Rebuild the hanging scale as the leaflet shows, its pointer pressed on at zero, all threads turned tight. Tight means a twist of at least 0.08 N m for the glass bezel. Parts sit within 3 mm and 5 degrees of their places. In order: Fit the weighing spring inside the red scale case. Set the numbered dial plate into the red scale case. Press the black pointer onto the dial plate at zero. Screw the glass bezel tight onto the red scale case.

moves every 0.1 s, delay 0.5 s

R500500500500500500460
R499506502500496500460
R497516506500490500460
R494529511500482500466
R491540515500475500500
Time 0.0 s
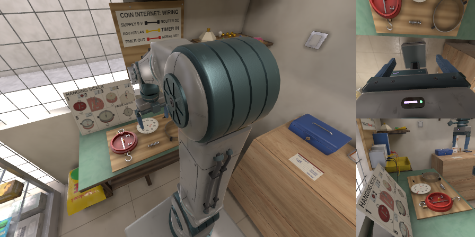C544 R477610359500600501582500557110e512522284

R490548517500470500500
R489550518500468500500
R489551518500468500500
R489551518500467501500
R489551518500467501500
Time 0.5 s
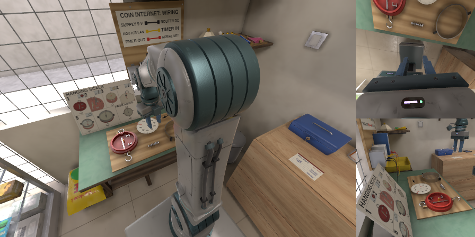C544 R475619362500600501570500571037e510523289

R489551519500468501500
R489549518501469500500
R490547517501470500500
R491540515501474500500
R493534513500478501500
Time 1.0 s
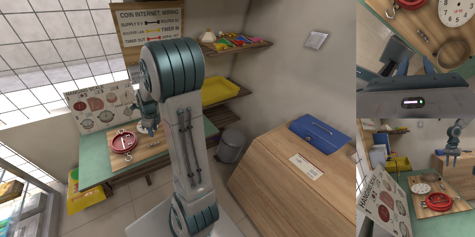C544 R469645372500600500520501598037e499528310

R495525509500484501500
R497517506500489500500
R498509503501494500500
R499504501
hold
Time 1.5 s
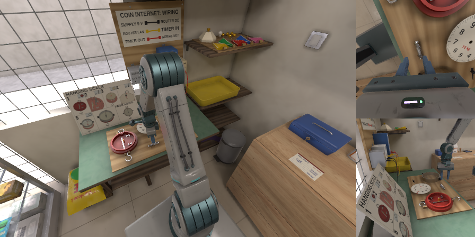C544 R464669380500600500468500595037e492541332

R500500500500500500500
hold
hold
R500501500
R500508500500501500500
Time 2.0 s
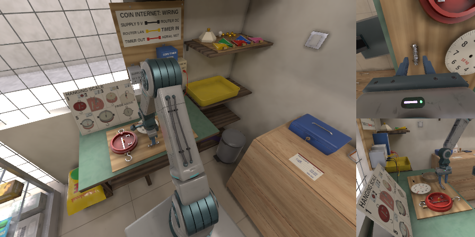C544 R463675383500600500455500589037e491546339

R500516499
R500521499501501500500
R500521499
R501516499
R501511500
R500506501
hold
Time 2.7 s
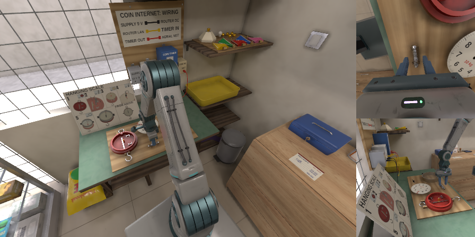C544 R463679383500600500455500589037e490548341

R500503500500500500462
hold
hold
hold
hold
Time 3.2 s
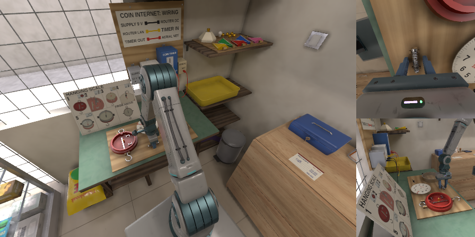C544 R463686383500600501456499590037e487552344

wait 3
R499490501
R498477501500502500500
R493469501500508500500
R486471502500516500500
R477479505500525500500
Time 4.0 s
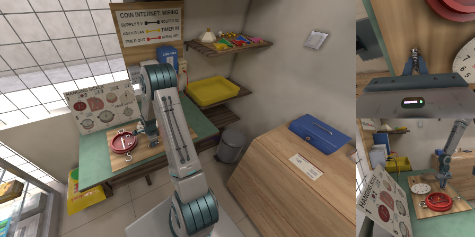C544 R463686383500600501456499590015e488552344

R471487505499531500500
R469493505499533500500
R469496505500533500500
R469499505500534500500
R469500506500534500500
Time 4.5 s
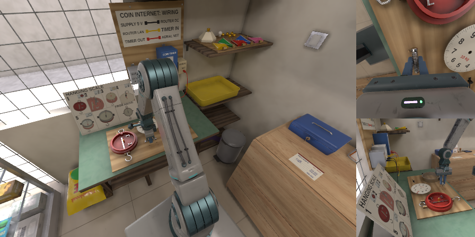C544 R459674383500600501471499596015e488547338

R469502506500534500500
R469503505500533500500
R470505505500532500500
R472506505500531500500
R476505504500526500500
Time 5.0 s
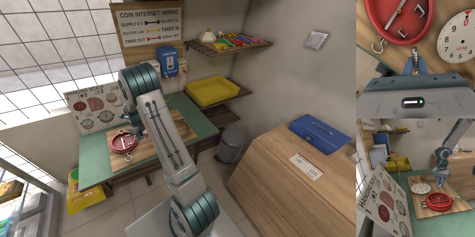C544 R443671386500600500531500595015e476549334

R481504503500521500500
R486503503501515500500
R491502502500510500500
R495500500500505500500
R499500500
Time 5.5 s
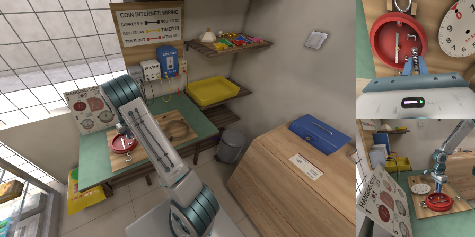C544 R428673389500600500578500563015e463557332

hold
hold
hold
hold
hold
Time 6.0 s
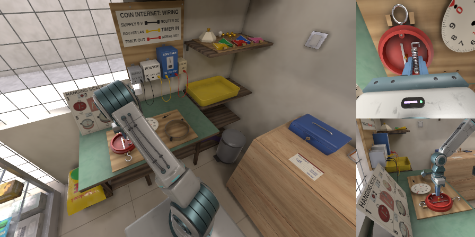C544 R422674390500600500589500546015e458561331

R501508501500501500500
R502516502
R502518501
R501514500
R500511499
R500510500
R500506500
R500502500
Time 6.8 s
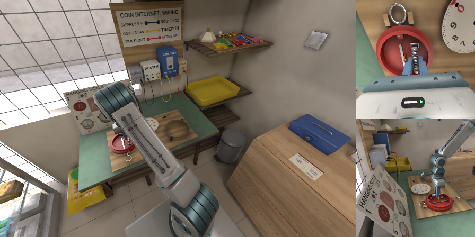C544 R422678390500600500589500545015e457563333

hold
hold
R500501500500500500510
R500501500500500500508
hold
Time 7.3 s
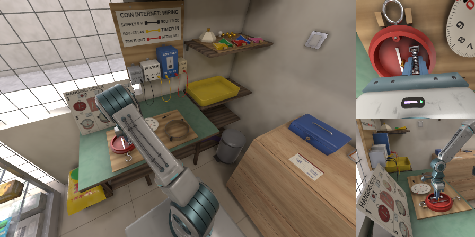C544 R423683390500600500589500545015e456566334

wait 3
R500487500e500493493
R501474500501499500500
R505469502505495498500
R511475505510489494500
R516484508515483491500
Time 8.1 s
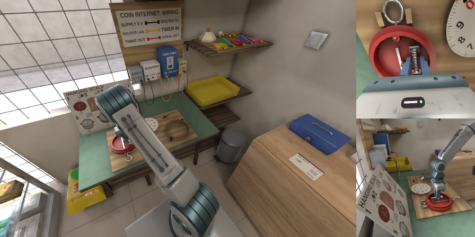C544 R422683390500600500589500545023e456566334

R520491509520479489527
R523497510522477488500
R522499510523476488500
R522501510523476487500
R521501510523476487500
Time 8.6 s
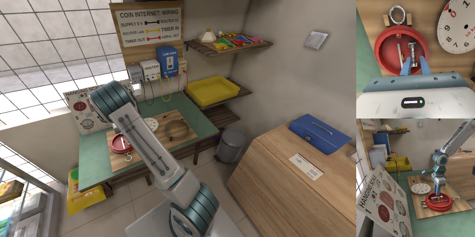C544 R424674391502600505587496549023e456559328

R520501509522475488500
R520501509522476488500
R519501509522477488500
R516500508521478489500
R514499506519481491500e469575467
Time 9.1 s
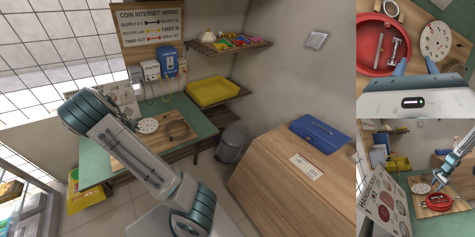C544 R436671396512588547555455571050e448556310

R513499505516484492500e479567477
R509500504511488494500e487552485
R505500502507492496500e493538490
R503500501504496498500e497519496
hold
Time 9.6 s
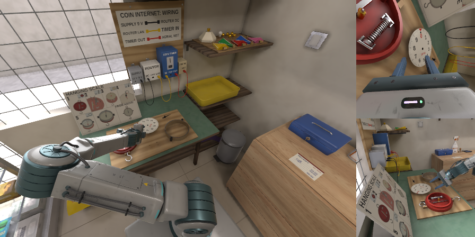C544 R445672400502565576516425564050e426582286

hold
hold
hold
hold
hold
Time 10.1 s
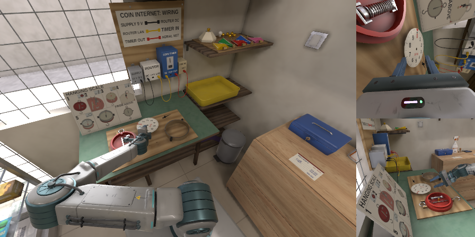C544 R449671402490548587494412548050e420605279

R500509505501501500500
R500517509
R500517510
R500510510
R500505509
R499503508
R499502507
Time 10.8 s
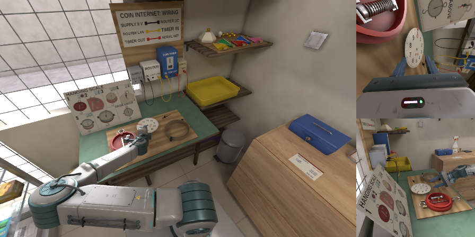C544 R449674403490546588494411546050e419607280

R499502508
R499502507
hold
R500502504500500500460
R500502503501500500460
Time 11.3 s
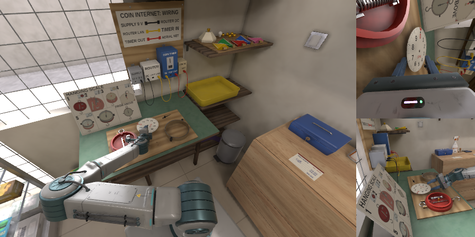C544 R449678408490546588494411546050e419613284

R500502503501500500460
R500500501501500500480
hold
hold
hold
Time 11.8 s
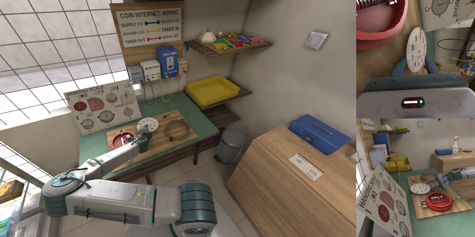C544 R449678409490547588494412547035e419612286

hold
hold
hold
hold
hold
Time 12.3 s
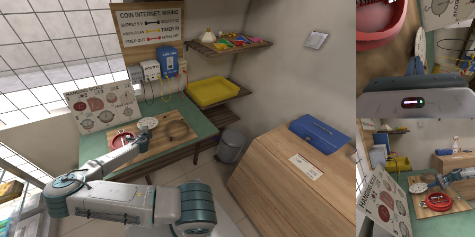C544 R449678410490546588494411545003e419614286

R500488500501500500500
R500475499504501501500
R497463497506503501500
R491459495508506501500
R478465487507513501500
R466477477506521500500
R457488470503526500500
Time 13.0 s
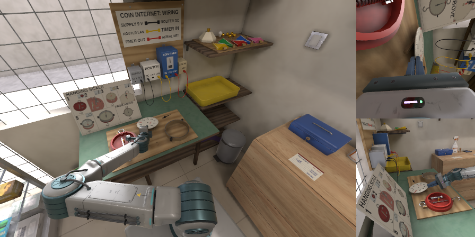C544 R449675410490544589494410544002e419613285

R454497467501528500500
R454501466501528500500
R454503465501528500500
R456502466501526500500
R460502469500524500500
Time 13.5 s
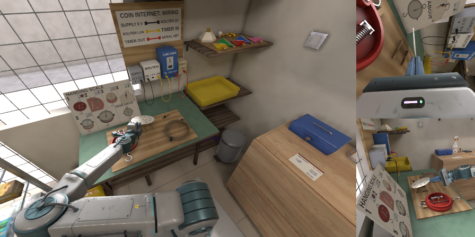C544 R439659403511535593504406534001e420608269

R467502474500521500500
R473501479500517500500
R481501485500512500500
R487501491500508500500
R494502496
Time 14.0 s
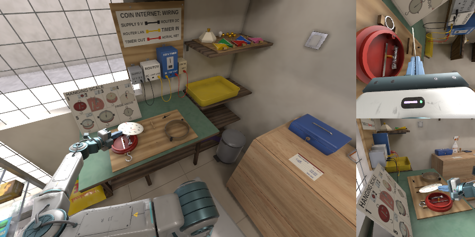C544 R417659387550534580519406529001e421616261

R498501499
hold
hold
hold
hold
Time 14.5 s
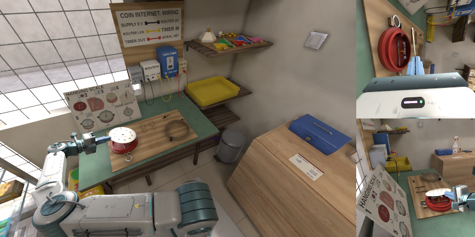C544 R404659377570535562526406523001e419619274

hold
R500508500500501499500
R499515499
R498519498
R497518497499500500500
R497518497499500501500
R497518497498500502500
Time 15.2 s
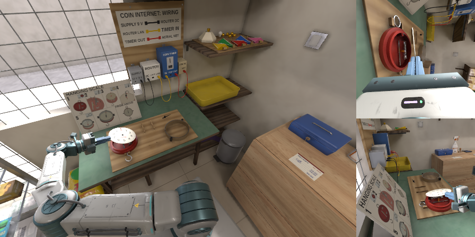C544 R404660376570535562526406523001e419619275

R498516497498500503500
R498514498497500503500
R499512499497501503500
R499511500
R499508499499500502500
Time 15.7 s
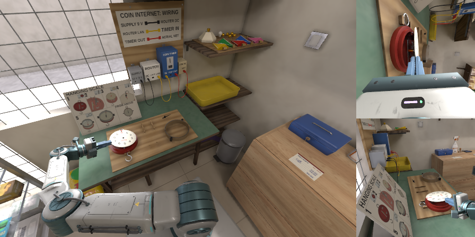C544 R402669375571535561526406523002e419624277

R499505499
R499503499
R499503499
hold
hold
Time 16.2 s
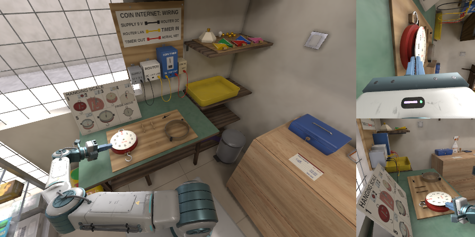C544 R401676375570539560530408526002e419626279

hold
hold
hold
R500499500499500500510
hold
hold
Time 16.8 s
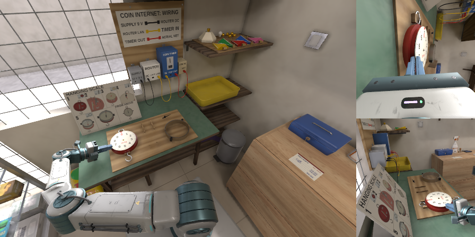C544 R401677374569540560530408526003e419627279

hold
hold
hold
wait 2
R496498497
R492494493
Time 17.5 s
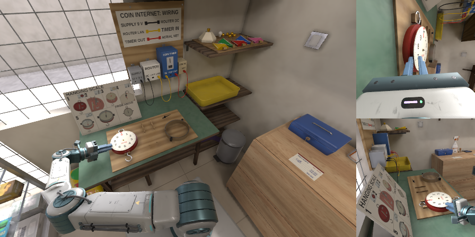C544 R401677374569540560530408527013e419626279

R491483492
R494473495500501501500
R503471503501504503500e498484497
R514475512501508507500
R528483524501514512500
R538489534502519516521
R544497539502521518500
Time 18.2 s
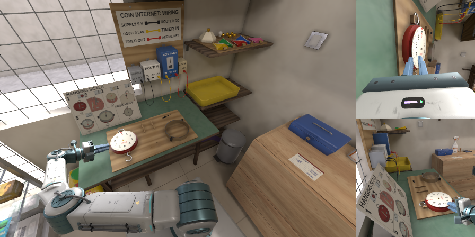C544 R398674372569541560530409527013e419625279

R544499540502522519500e506480538
R544499540503522520500e508480539
R544500540503522520500e510482543
R543502540502522520500
R543504540502522520500
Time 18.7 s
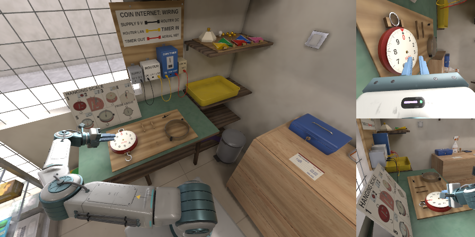C544 R410662382572553545552416516032e419613285

R542506541502522520500
R541507541502522519500
R540508541502521519500e529491550
R541510541503521519500
R540511541503522520500
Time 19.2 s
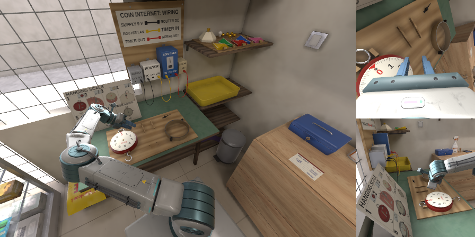C544 R431663401564574522577437489034e424603306

R539512541502522520500
R537511540502520519500
R535511537502518517500e543507540
R529509531502516514500e539507532
R523508525502513511500e533506525
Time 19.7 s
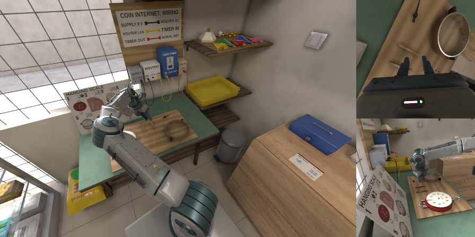C544 R455668425537593504582470451034e438597333

R516504519502509509500e525504517
R511503512501506506500
R505502506500503503500
R502501502500501501500
hold
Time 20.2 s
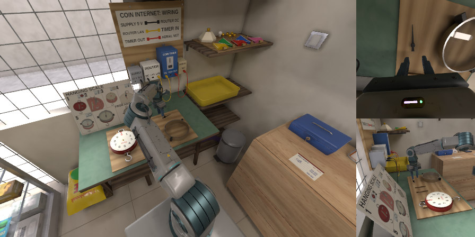C544 R472673443508600499566494425034e460598356

hold
hold
R500509500
R501518500
R501523500
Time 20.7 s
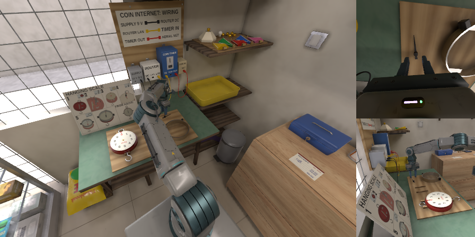C544 R477674448500600500560500420034e469600361

R501521500
R501517500
R501512500
R500506500
hold
R500502500
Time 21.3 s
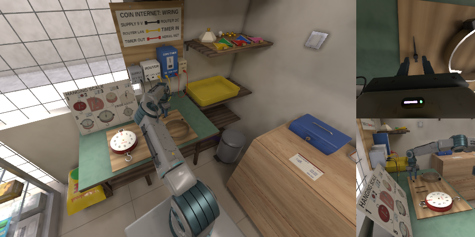C544 R477680448500600500560500420034e469603362

R500502500500500500466
hold
hold
hold
hold
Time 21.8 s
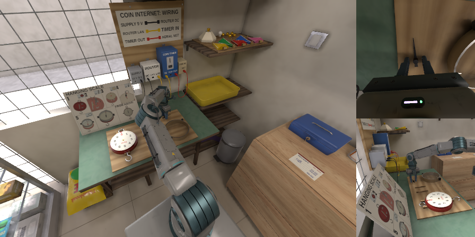C544 R477685448500600500560500420034e469605363

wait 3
R501489500
R499476498500499500500
R491468491500494500500
R481470481500488500500e478475482
R468479470500479499500e467474472
R459488461500473499500e463473465
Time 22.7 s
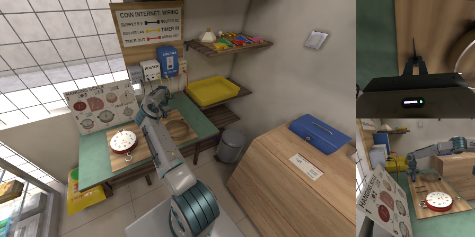C544 R477685448500600501560501420013e469605363

R454495455499470500500e464475461
R454497454499469500500e468477461
R454498454499469500500e473479461
R453498455500469500500e477479461
R454499455500469500500e480481462
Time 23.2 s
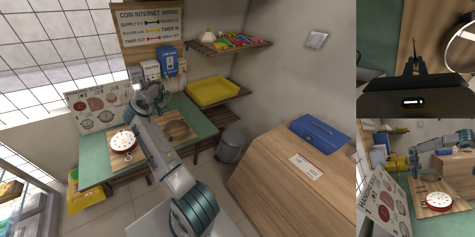C544 R470673441500600501573501431013e461594355

R454499455500469500500e483482463
R456499456499470500500e486486466
R459498459499472500500e488489469
R465499466500477500500
R471499472500481500500
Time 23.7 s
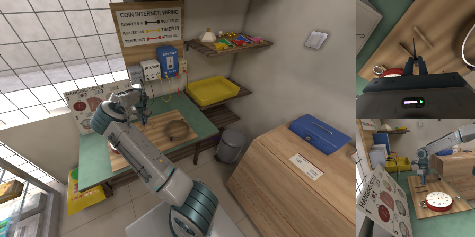C544 R446671418500600501598500480013e445582334

R480500480499486500500
R487499487500491500500
R493500494500496500500
hold
hold
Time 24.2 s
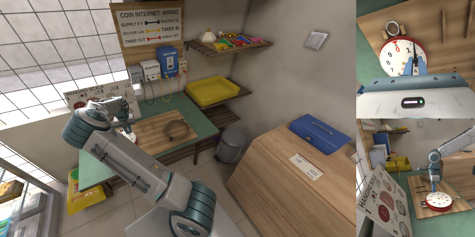C544 R422670395500600501594500534013e438575317

R501500500
hold
hold
hold
R497505495
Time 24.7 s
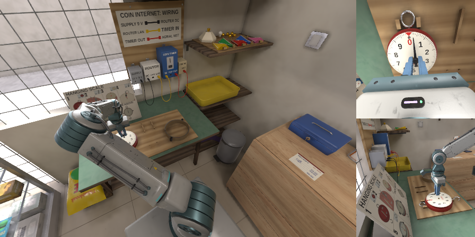C544 R417670390500600500589500545013e437573313

R494510490500499500500
R495512490
R498510495
R500509498
R500507499
R500504500501500501500
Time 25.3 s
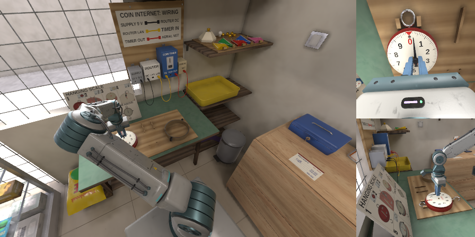C544 R417671389500600500590500545013e437573312

hold
R500500500500500500500
hold
hold
R500501500
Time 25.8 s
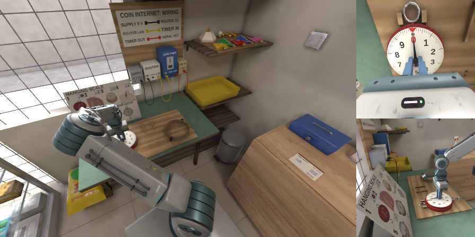C544 R415676386500600501589500545013e435575311

R500503500
R500505500
R500506500
R500508500
R500509500
hold
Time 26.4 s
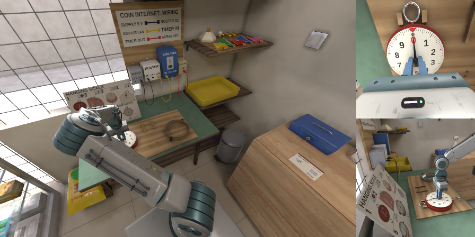C544 R415677386500600501589500546013e435575312

hold
hold
R500506500
R500504500
R500502500
R500500500
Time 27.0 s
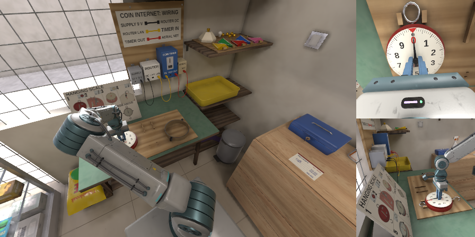C544 R415677387499600501589500546013e435575312

R500499500
Re498502498
hold
hold
R500499500500500500515
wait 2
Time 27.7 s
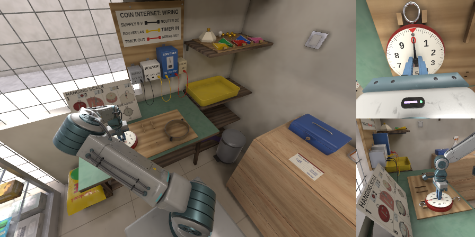C544 R415677386499600501589500545013e435575312

hold
hold
hold
R500489500
R502478501
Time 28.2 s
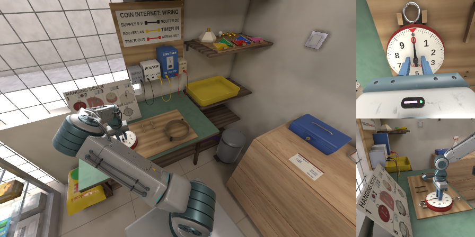C544 R415677386499600501589500545028e435575311

R512475506500503500500
R525480513500507500500
R539488522500511500500e510492513
R550496526500513500506e511497519
R555501528500514500500e513499524
R555502528500514500500e514501527
R555501529500515500500e515502528
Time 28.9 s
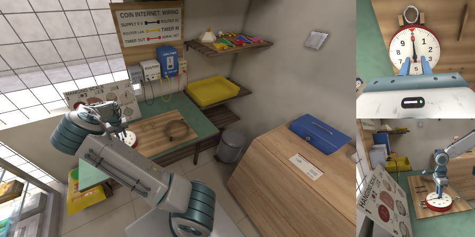C544 R417670387500600501590500544028e437571311

R555502529500515500500e516505530
R556502529500515500500e518506531
R556502528500515500500e519508531
R556502528500515499500
R555502529500514499500
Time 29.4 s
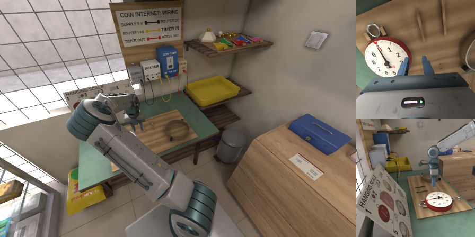C544 R442667400499600501597500523034e443569321

R555502529500514500500
R555502528500514500500e526514532
R552502527500514500500e526516530
R547503525500513500500e526516527
R541502521500511500500e525514523
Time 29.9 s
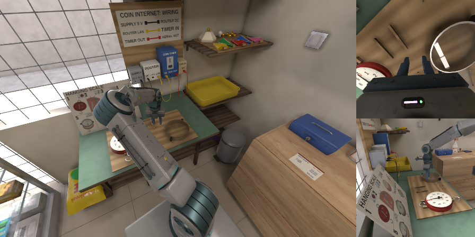C544 R471668415500600501600500495034e453572337

R533501517500509500500
R523501512500506500500
R516500508501504500500
R508500504
R502500501
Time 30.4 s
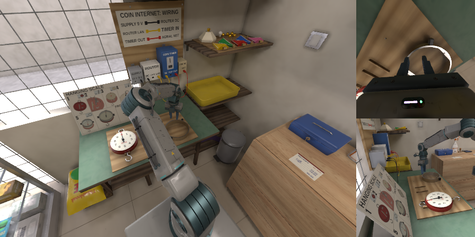C544 R496669428500600500596500473034e467580353

hold
hold
hold
R501510497
R502520495
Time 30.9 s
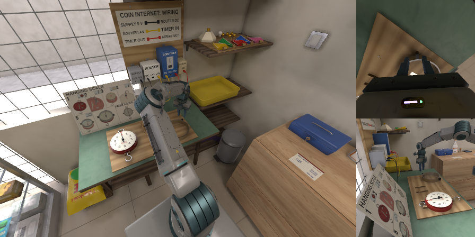C544 R510670435500600500592500461034e474583359

R502525496
R501523499500501500500
R501522499
R501519500e498513504
R500511500
hold
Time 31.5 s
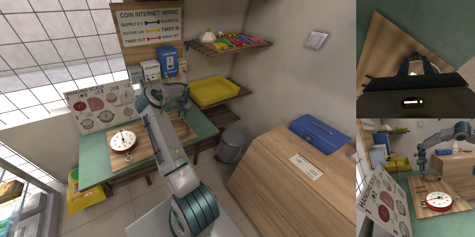C544 R510674434500600500592500461034e474584360

hold
R500499500500500500466
hold
hold
hold
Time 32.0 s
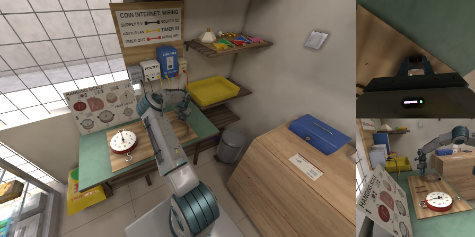C544 R511684434500600500592500460034e474590362

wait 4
R500487500
R499474499500499500500
R491464495500494500500
R480464489500488500500
R463471482499478500500e479474475
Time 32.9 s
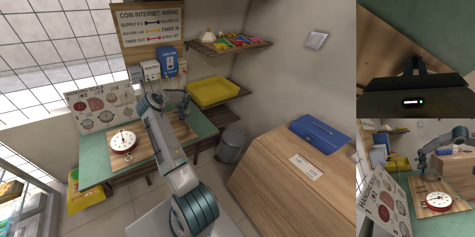C544 R510684434500600500592500460012e474590361

R451481475499471500500e474477471
R445489473499468500500e474478469
R445492472499467500500e477479469
R445494472499467500500e480481470
R445495472499467500500e482484470
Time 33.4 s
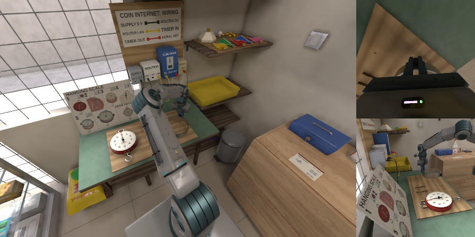C544 R508673432500600501594500466012e471581356

R445495472499467500500e484486471
R446497472499467500500e485488473
R445498472499467500500e486490475
R445500472499468500500e487492476
R445501472499468500500e488495478
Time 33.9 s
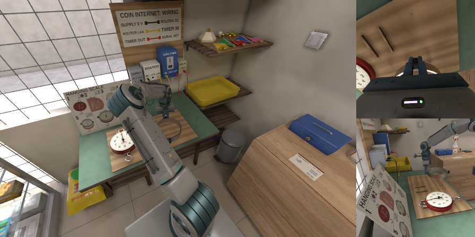C544 R479665418500600501597500525012e459569340

R445503472499467500500e489498480
R445505472499467500500e489500482
R445505472500467500500e488502483
R446506472500468500500e487505485
R446507473500468500500e487508487
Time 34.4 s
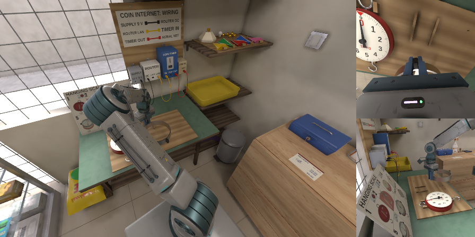C544 R451664404500600500566500575012e451563326

R448508474499469500500e487510489
R451507475499471500500e488511491
R459506479500475500500e490510493
R467505482500479500500e491509494
R476503488500485500500
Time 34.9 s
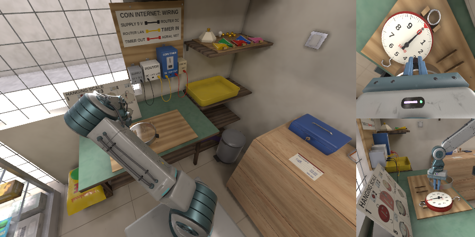C544 R425666391500600500517500599012e445564317

R484501492500491500500
R492501496500496500500
hold
hold
hold
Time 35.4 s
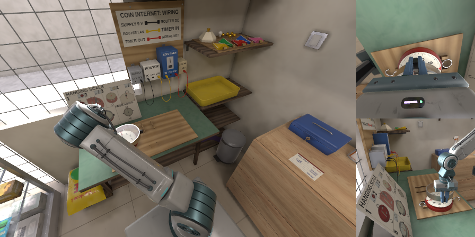C544 R398670378500600500462500593012e439569313

hold
R500505501501499500500
R500512502
R501515501
R501513500
R501511500
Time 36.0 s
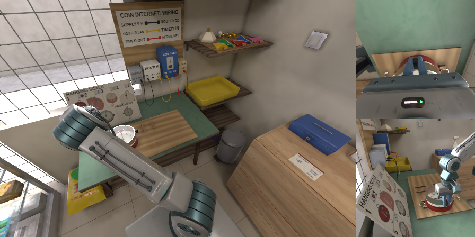C544 R394671375500600500455500589012e438570312

R500510500
R500506500
hold
hold
R500500500
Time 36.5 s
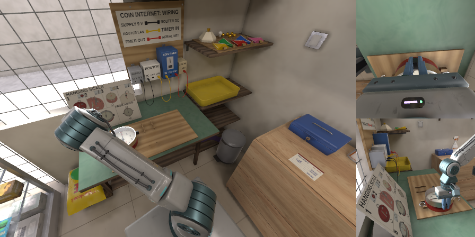C544 R394676376500600500454500589012e437573313

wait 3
R500500500500500500510
R500502501500501500504
R499502503500504500500
R498501506500507500484
R496500511500513500500
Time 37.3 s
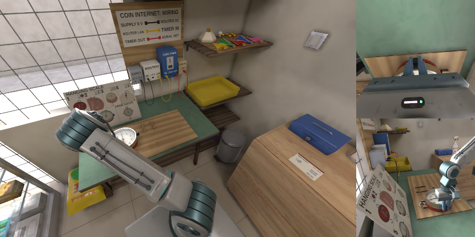C544 R394679376500600501454499589012e437574314

R495500516500519500500
R495500522500527500500
R496500527500532500500
R499500530500535500500
R503500530500536501500
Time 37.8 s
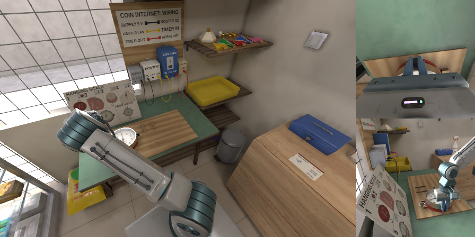C544 R393679377500600501461499592011e436575315

R507499530501536501500e501518515
R511499529501536501500e501517514
R515499527501537501500
R518500525501537500500
R521500522500536500500
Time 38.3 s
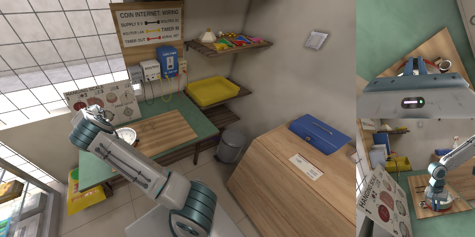C544 R391679389501600500508500600012e435585321

R524500519500537500500
R527500516501537500500
R529500512501537500500
R530500508501537500500e500494497
R530500504500537500500e499494495
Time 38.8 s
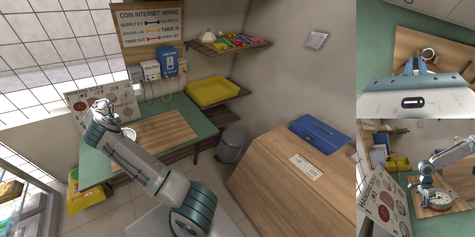C544 R399679404500600500574500568012e436593329

R530500499500537500500e498492493
R530500495500537499500
R529500491500537499500
R527500487500537499500
R525500484500537500500
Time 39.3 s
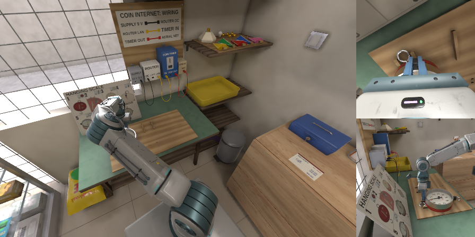C544 R412679411500600500599500513012e439592332

R522500481500536500500e492493482
R517500482500531499500
R512500484500525499500
R507500489500517500500
R505500491500512500500
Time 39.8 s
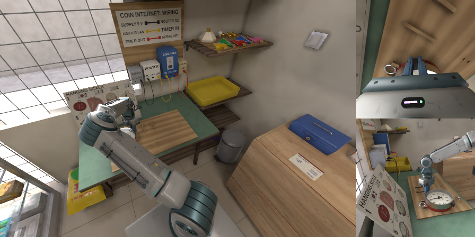C544 R427679407500600500586501449012e437586327

R502500496
hold
hold
R500500500500501500522
hold
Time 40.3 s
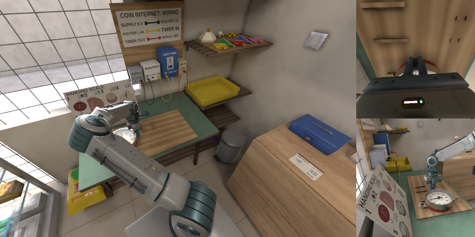C544 R436680399499600501550501413012e435583319

hold
R500500499
R500493499
R500481500
R499473499500496500500
R496474498500491500500
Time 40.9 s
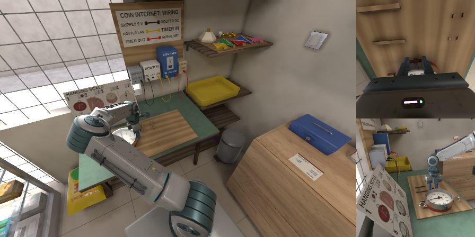C544 R436680398499600501546501411033e435582318

R491482495500481499500e502489492
R486490492500470499500e501492493
R482496490499462500500e502492494
R480498489499457500500e503491496
R479499489500455500500e503491496
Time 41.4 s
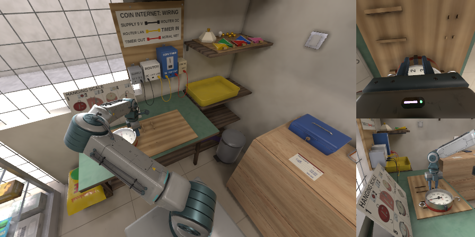C544 R436673398499600501548501412034e436579317

R478499489500454500500e503492496
R478500488500454500500e503493497
R478500488499454500500e503493498
R478499488499454501500e503494499
R479500489500454501500
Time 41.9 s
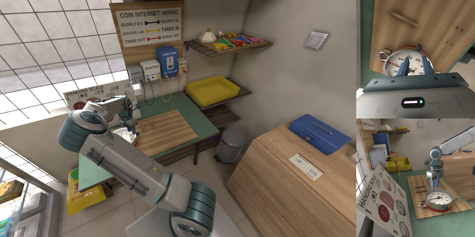C544 R430668395500600500582500443034e437573314

R479500489500454500500
R479500489500454500500
R479501489500454500500
R479501489500454500500e501498500
R478500489500454500500
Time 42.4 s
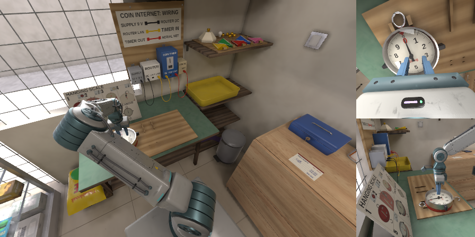C544 R417668388500600500595500531034e439570312

R478501488500454500500
R480501489500456501500
R481501489499458501500e501501502
R483501491500464500500
R488501493500474500500
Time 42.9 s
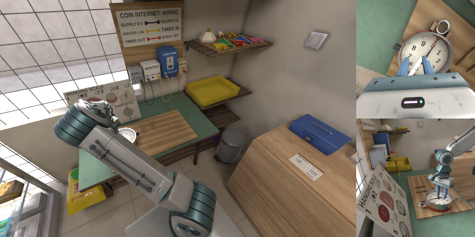C544 R406668382500600500541500591034e440567313

R493500497500485500500
hold
R500501500500499500500
hold
hold
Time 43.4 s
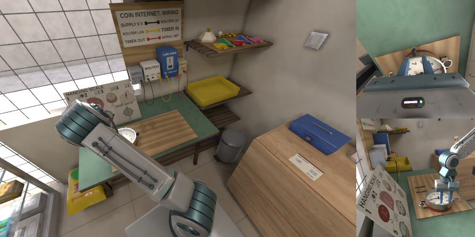C544 R395669376500600500466500594034e441568314

hold
hold
R500507499500499500500
R500515499500498500500
R500520499
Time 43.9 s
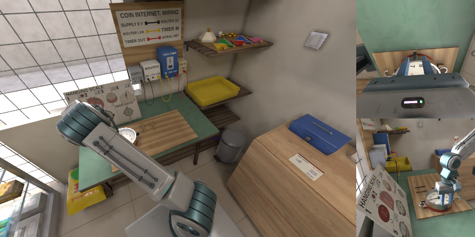C544 R394669376500600501453499588034e441568314

R501519500
R501517500
R500513500
R500508499
hold
R500500500
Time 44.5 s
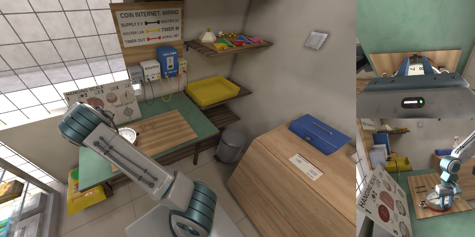C544 R394673375500600500452500588034e440570315

R500499500500499500466
hold
R500500500
hold
hold
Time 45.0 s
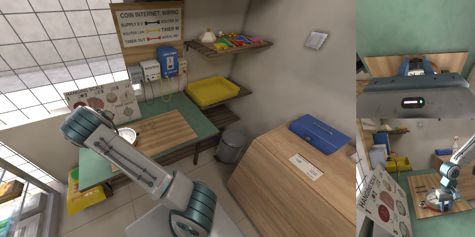C544 R394680375500600500452500588034e439573317

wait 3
R498500503500504500500
R497500506500508500500
R495500511500514500500
R494500516500520500500
R494500522500527500500e494520508
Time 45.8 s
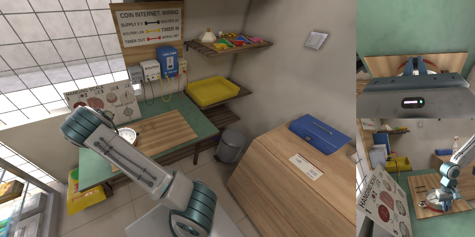C544 R394679375500600501451499587011e439573317

R496501527500532500500e494524511
R499501530500535500500e497524514
R502501530500536500500e500522516
R506500530500536501500e502519517
R510500529500537501500
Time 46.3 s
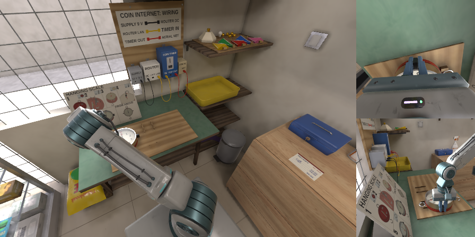C544 R392679380500600500470500595012e437577318

R514501528501537500500
R518501526501537500500
R521501523501537500500
R524500520501537500500
R526500517501537500500
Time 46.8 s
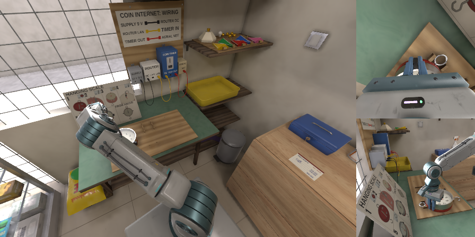C544 R393679396500600500539500592012e436588325

R528500513501537500500e502496501
R529500509501537500500e500494498
R530500505501537500500e499492496
R531501500500538500500e499490493
R531501496500538500500
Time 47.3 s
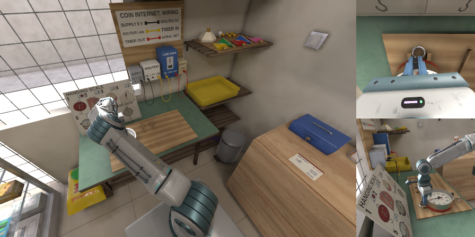C544 R403679408500600500588500547012e439592332

R530501492500538499500
R529501488500538499500
R526501485500537499500
R523500482500536499500e493492482
R518500482500531499500
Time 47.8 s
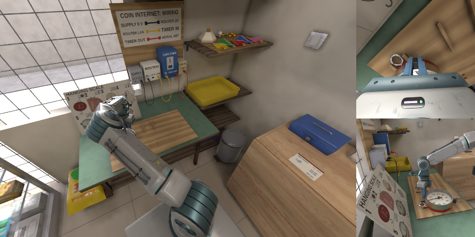C544 R419680410499600500598501481012e439589332

R513501484500525500500
R508501488500518500500
R505500492500512499500
R503500495500508499500
R502501496500506500500
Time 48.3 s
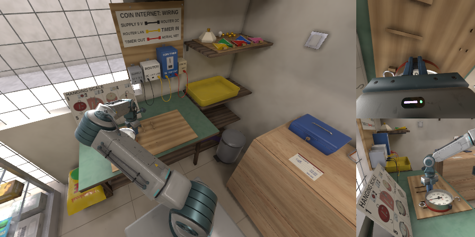C544 R433680403499600500566501425012e438583325

R502500497500505500500
hold
hold
R501500499500502500500
hold
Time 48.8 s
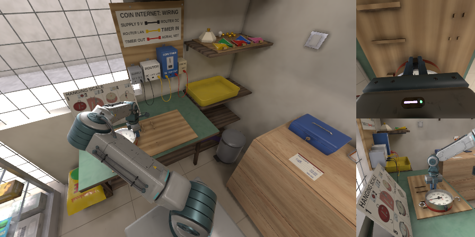C544 R436680398500600500547501412012e436580320

R501501499500502500500
R501501498500503500500
R501501498500504500500
R500501497500504500500
R500501498
R500501497500503500500
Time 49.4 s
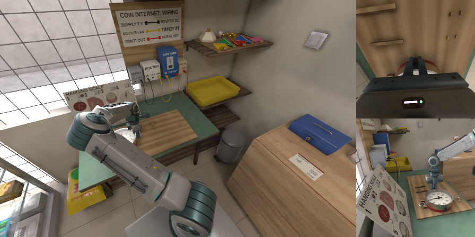C544 R436680397499600500543501410012e436580319

hold
R501500497499503499500
hold
R501500497500503500500
hold
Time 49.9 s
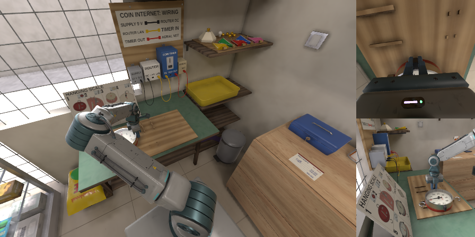C544 R437680397499600501541501409012e436580318

hold
hold
hold
hold
hold
R500499499500500500500
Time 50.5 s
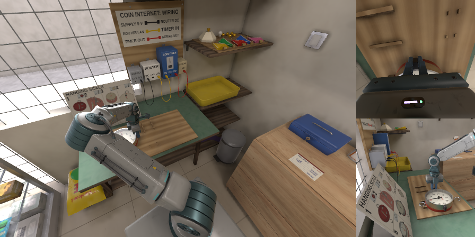C544 R437680397500600501540501408012e436580318

hold
hold
hold
R500500500500500500500
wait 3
R500500500500501500522
hold
hold
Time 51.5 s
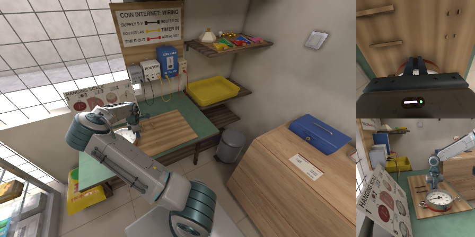C544 R437680397500600501541501409012e436580318

hold
R500497499500501500500
R501488498500503500500
R501477497
R500466498
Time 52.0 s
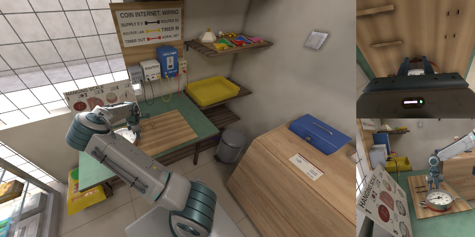C544 R437680397500600501541501409034e436580319

R500459499
R499456500e507481491
R500459501e506485492
R500469500
R500479500
R500489500
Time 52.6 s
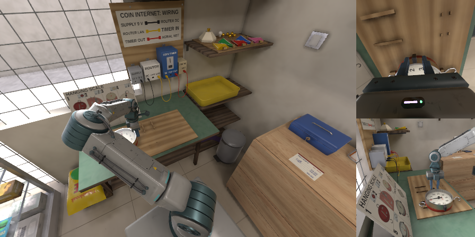C544 R437673396500600501538501408034e437575316

hold
hold
hold
hold
hold
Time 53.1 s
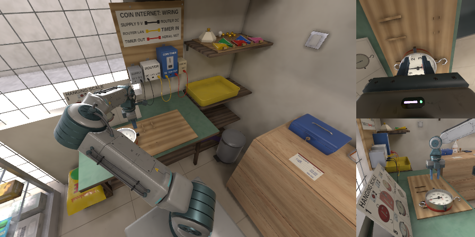C544 R437653396499600501538501408034e440566312

hold
hold
hold
hold
hold
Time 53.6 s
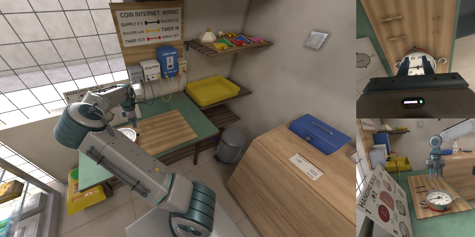C544 R437652396500600501538501408034e441566312

hold
hold
hold
hold
hold
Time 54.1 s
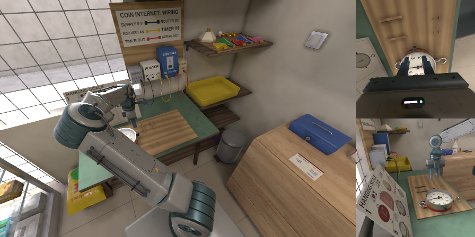C544 R437652396500600501538501408034e441566312

done
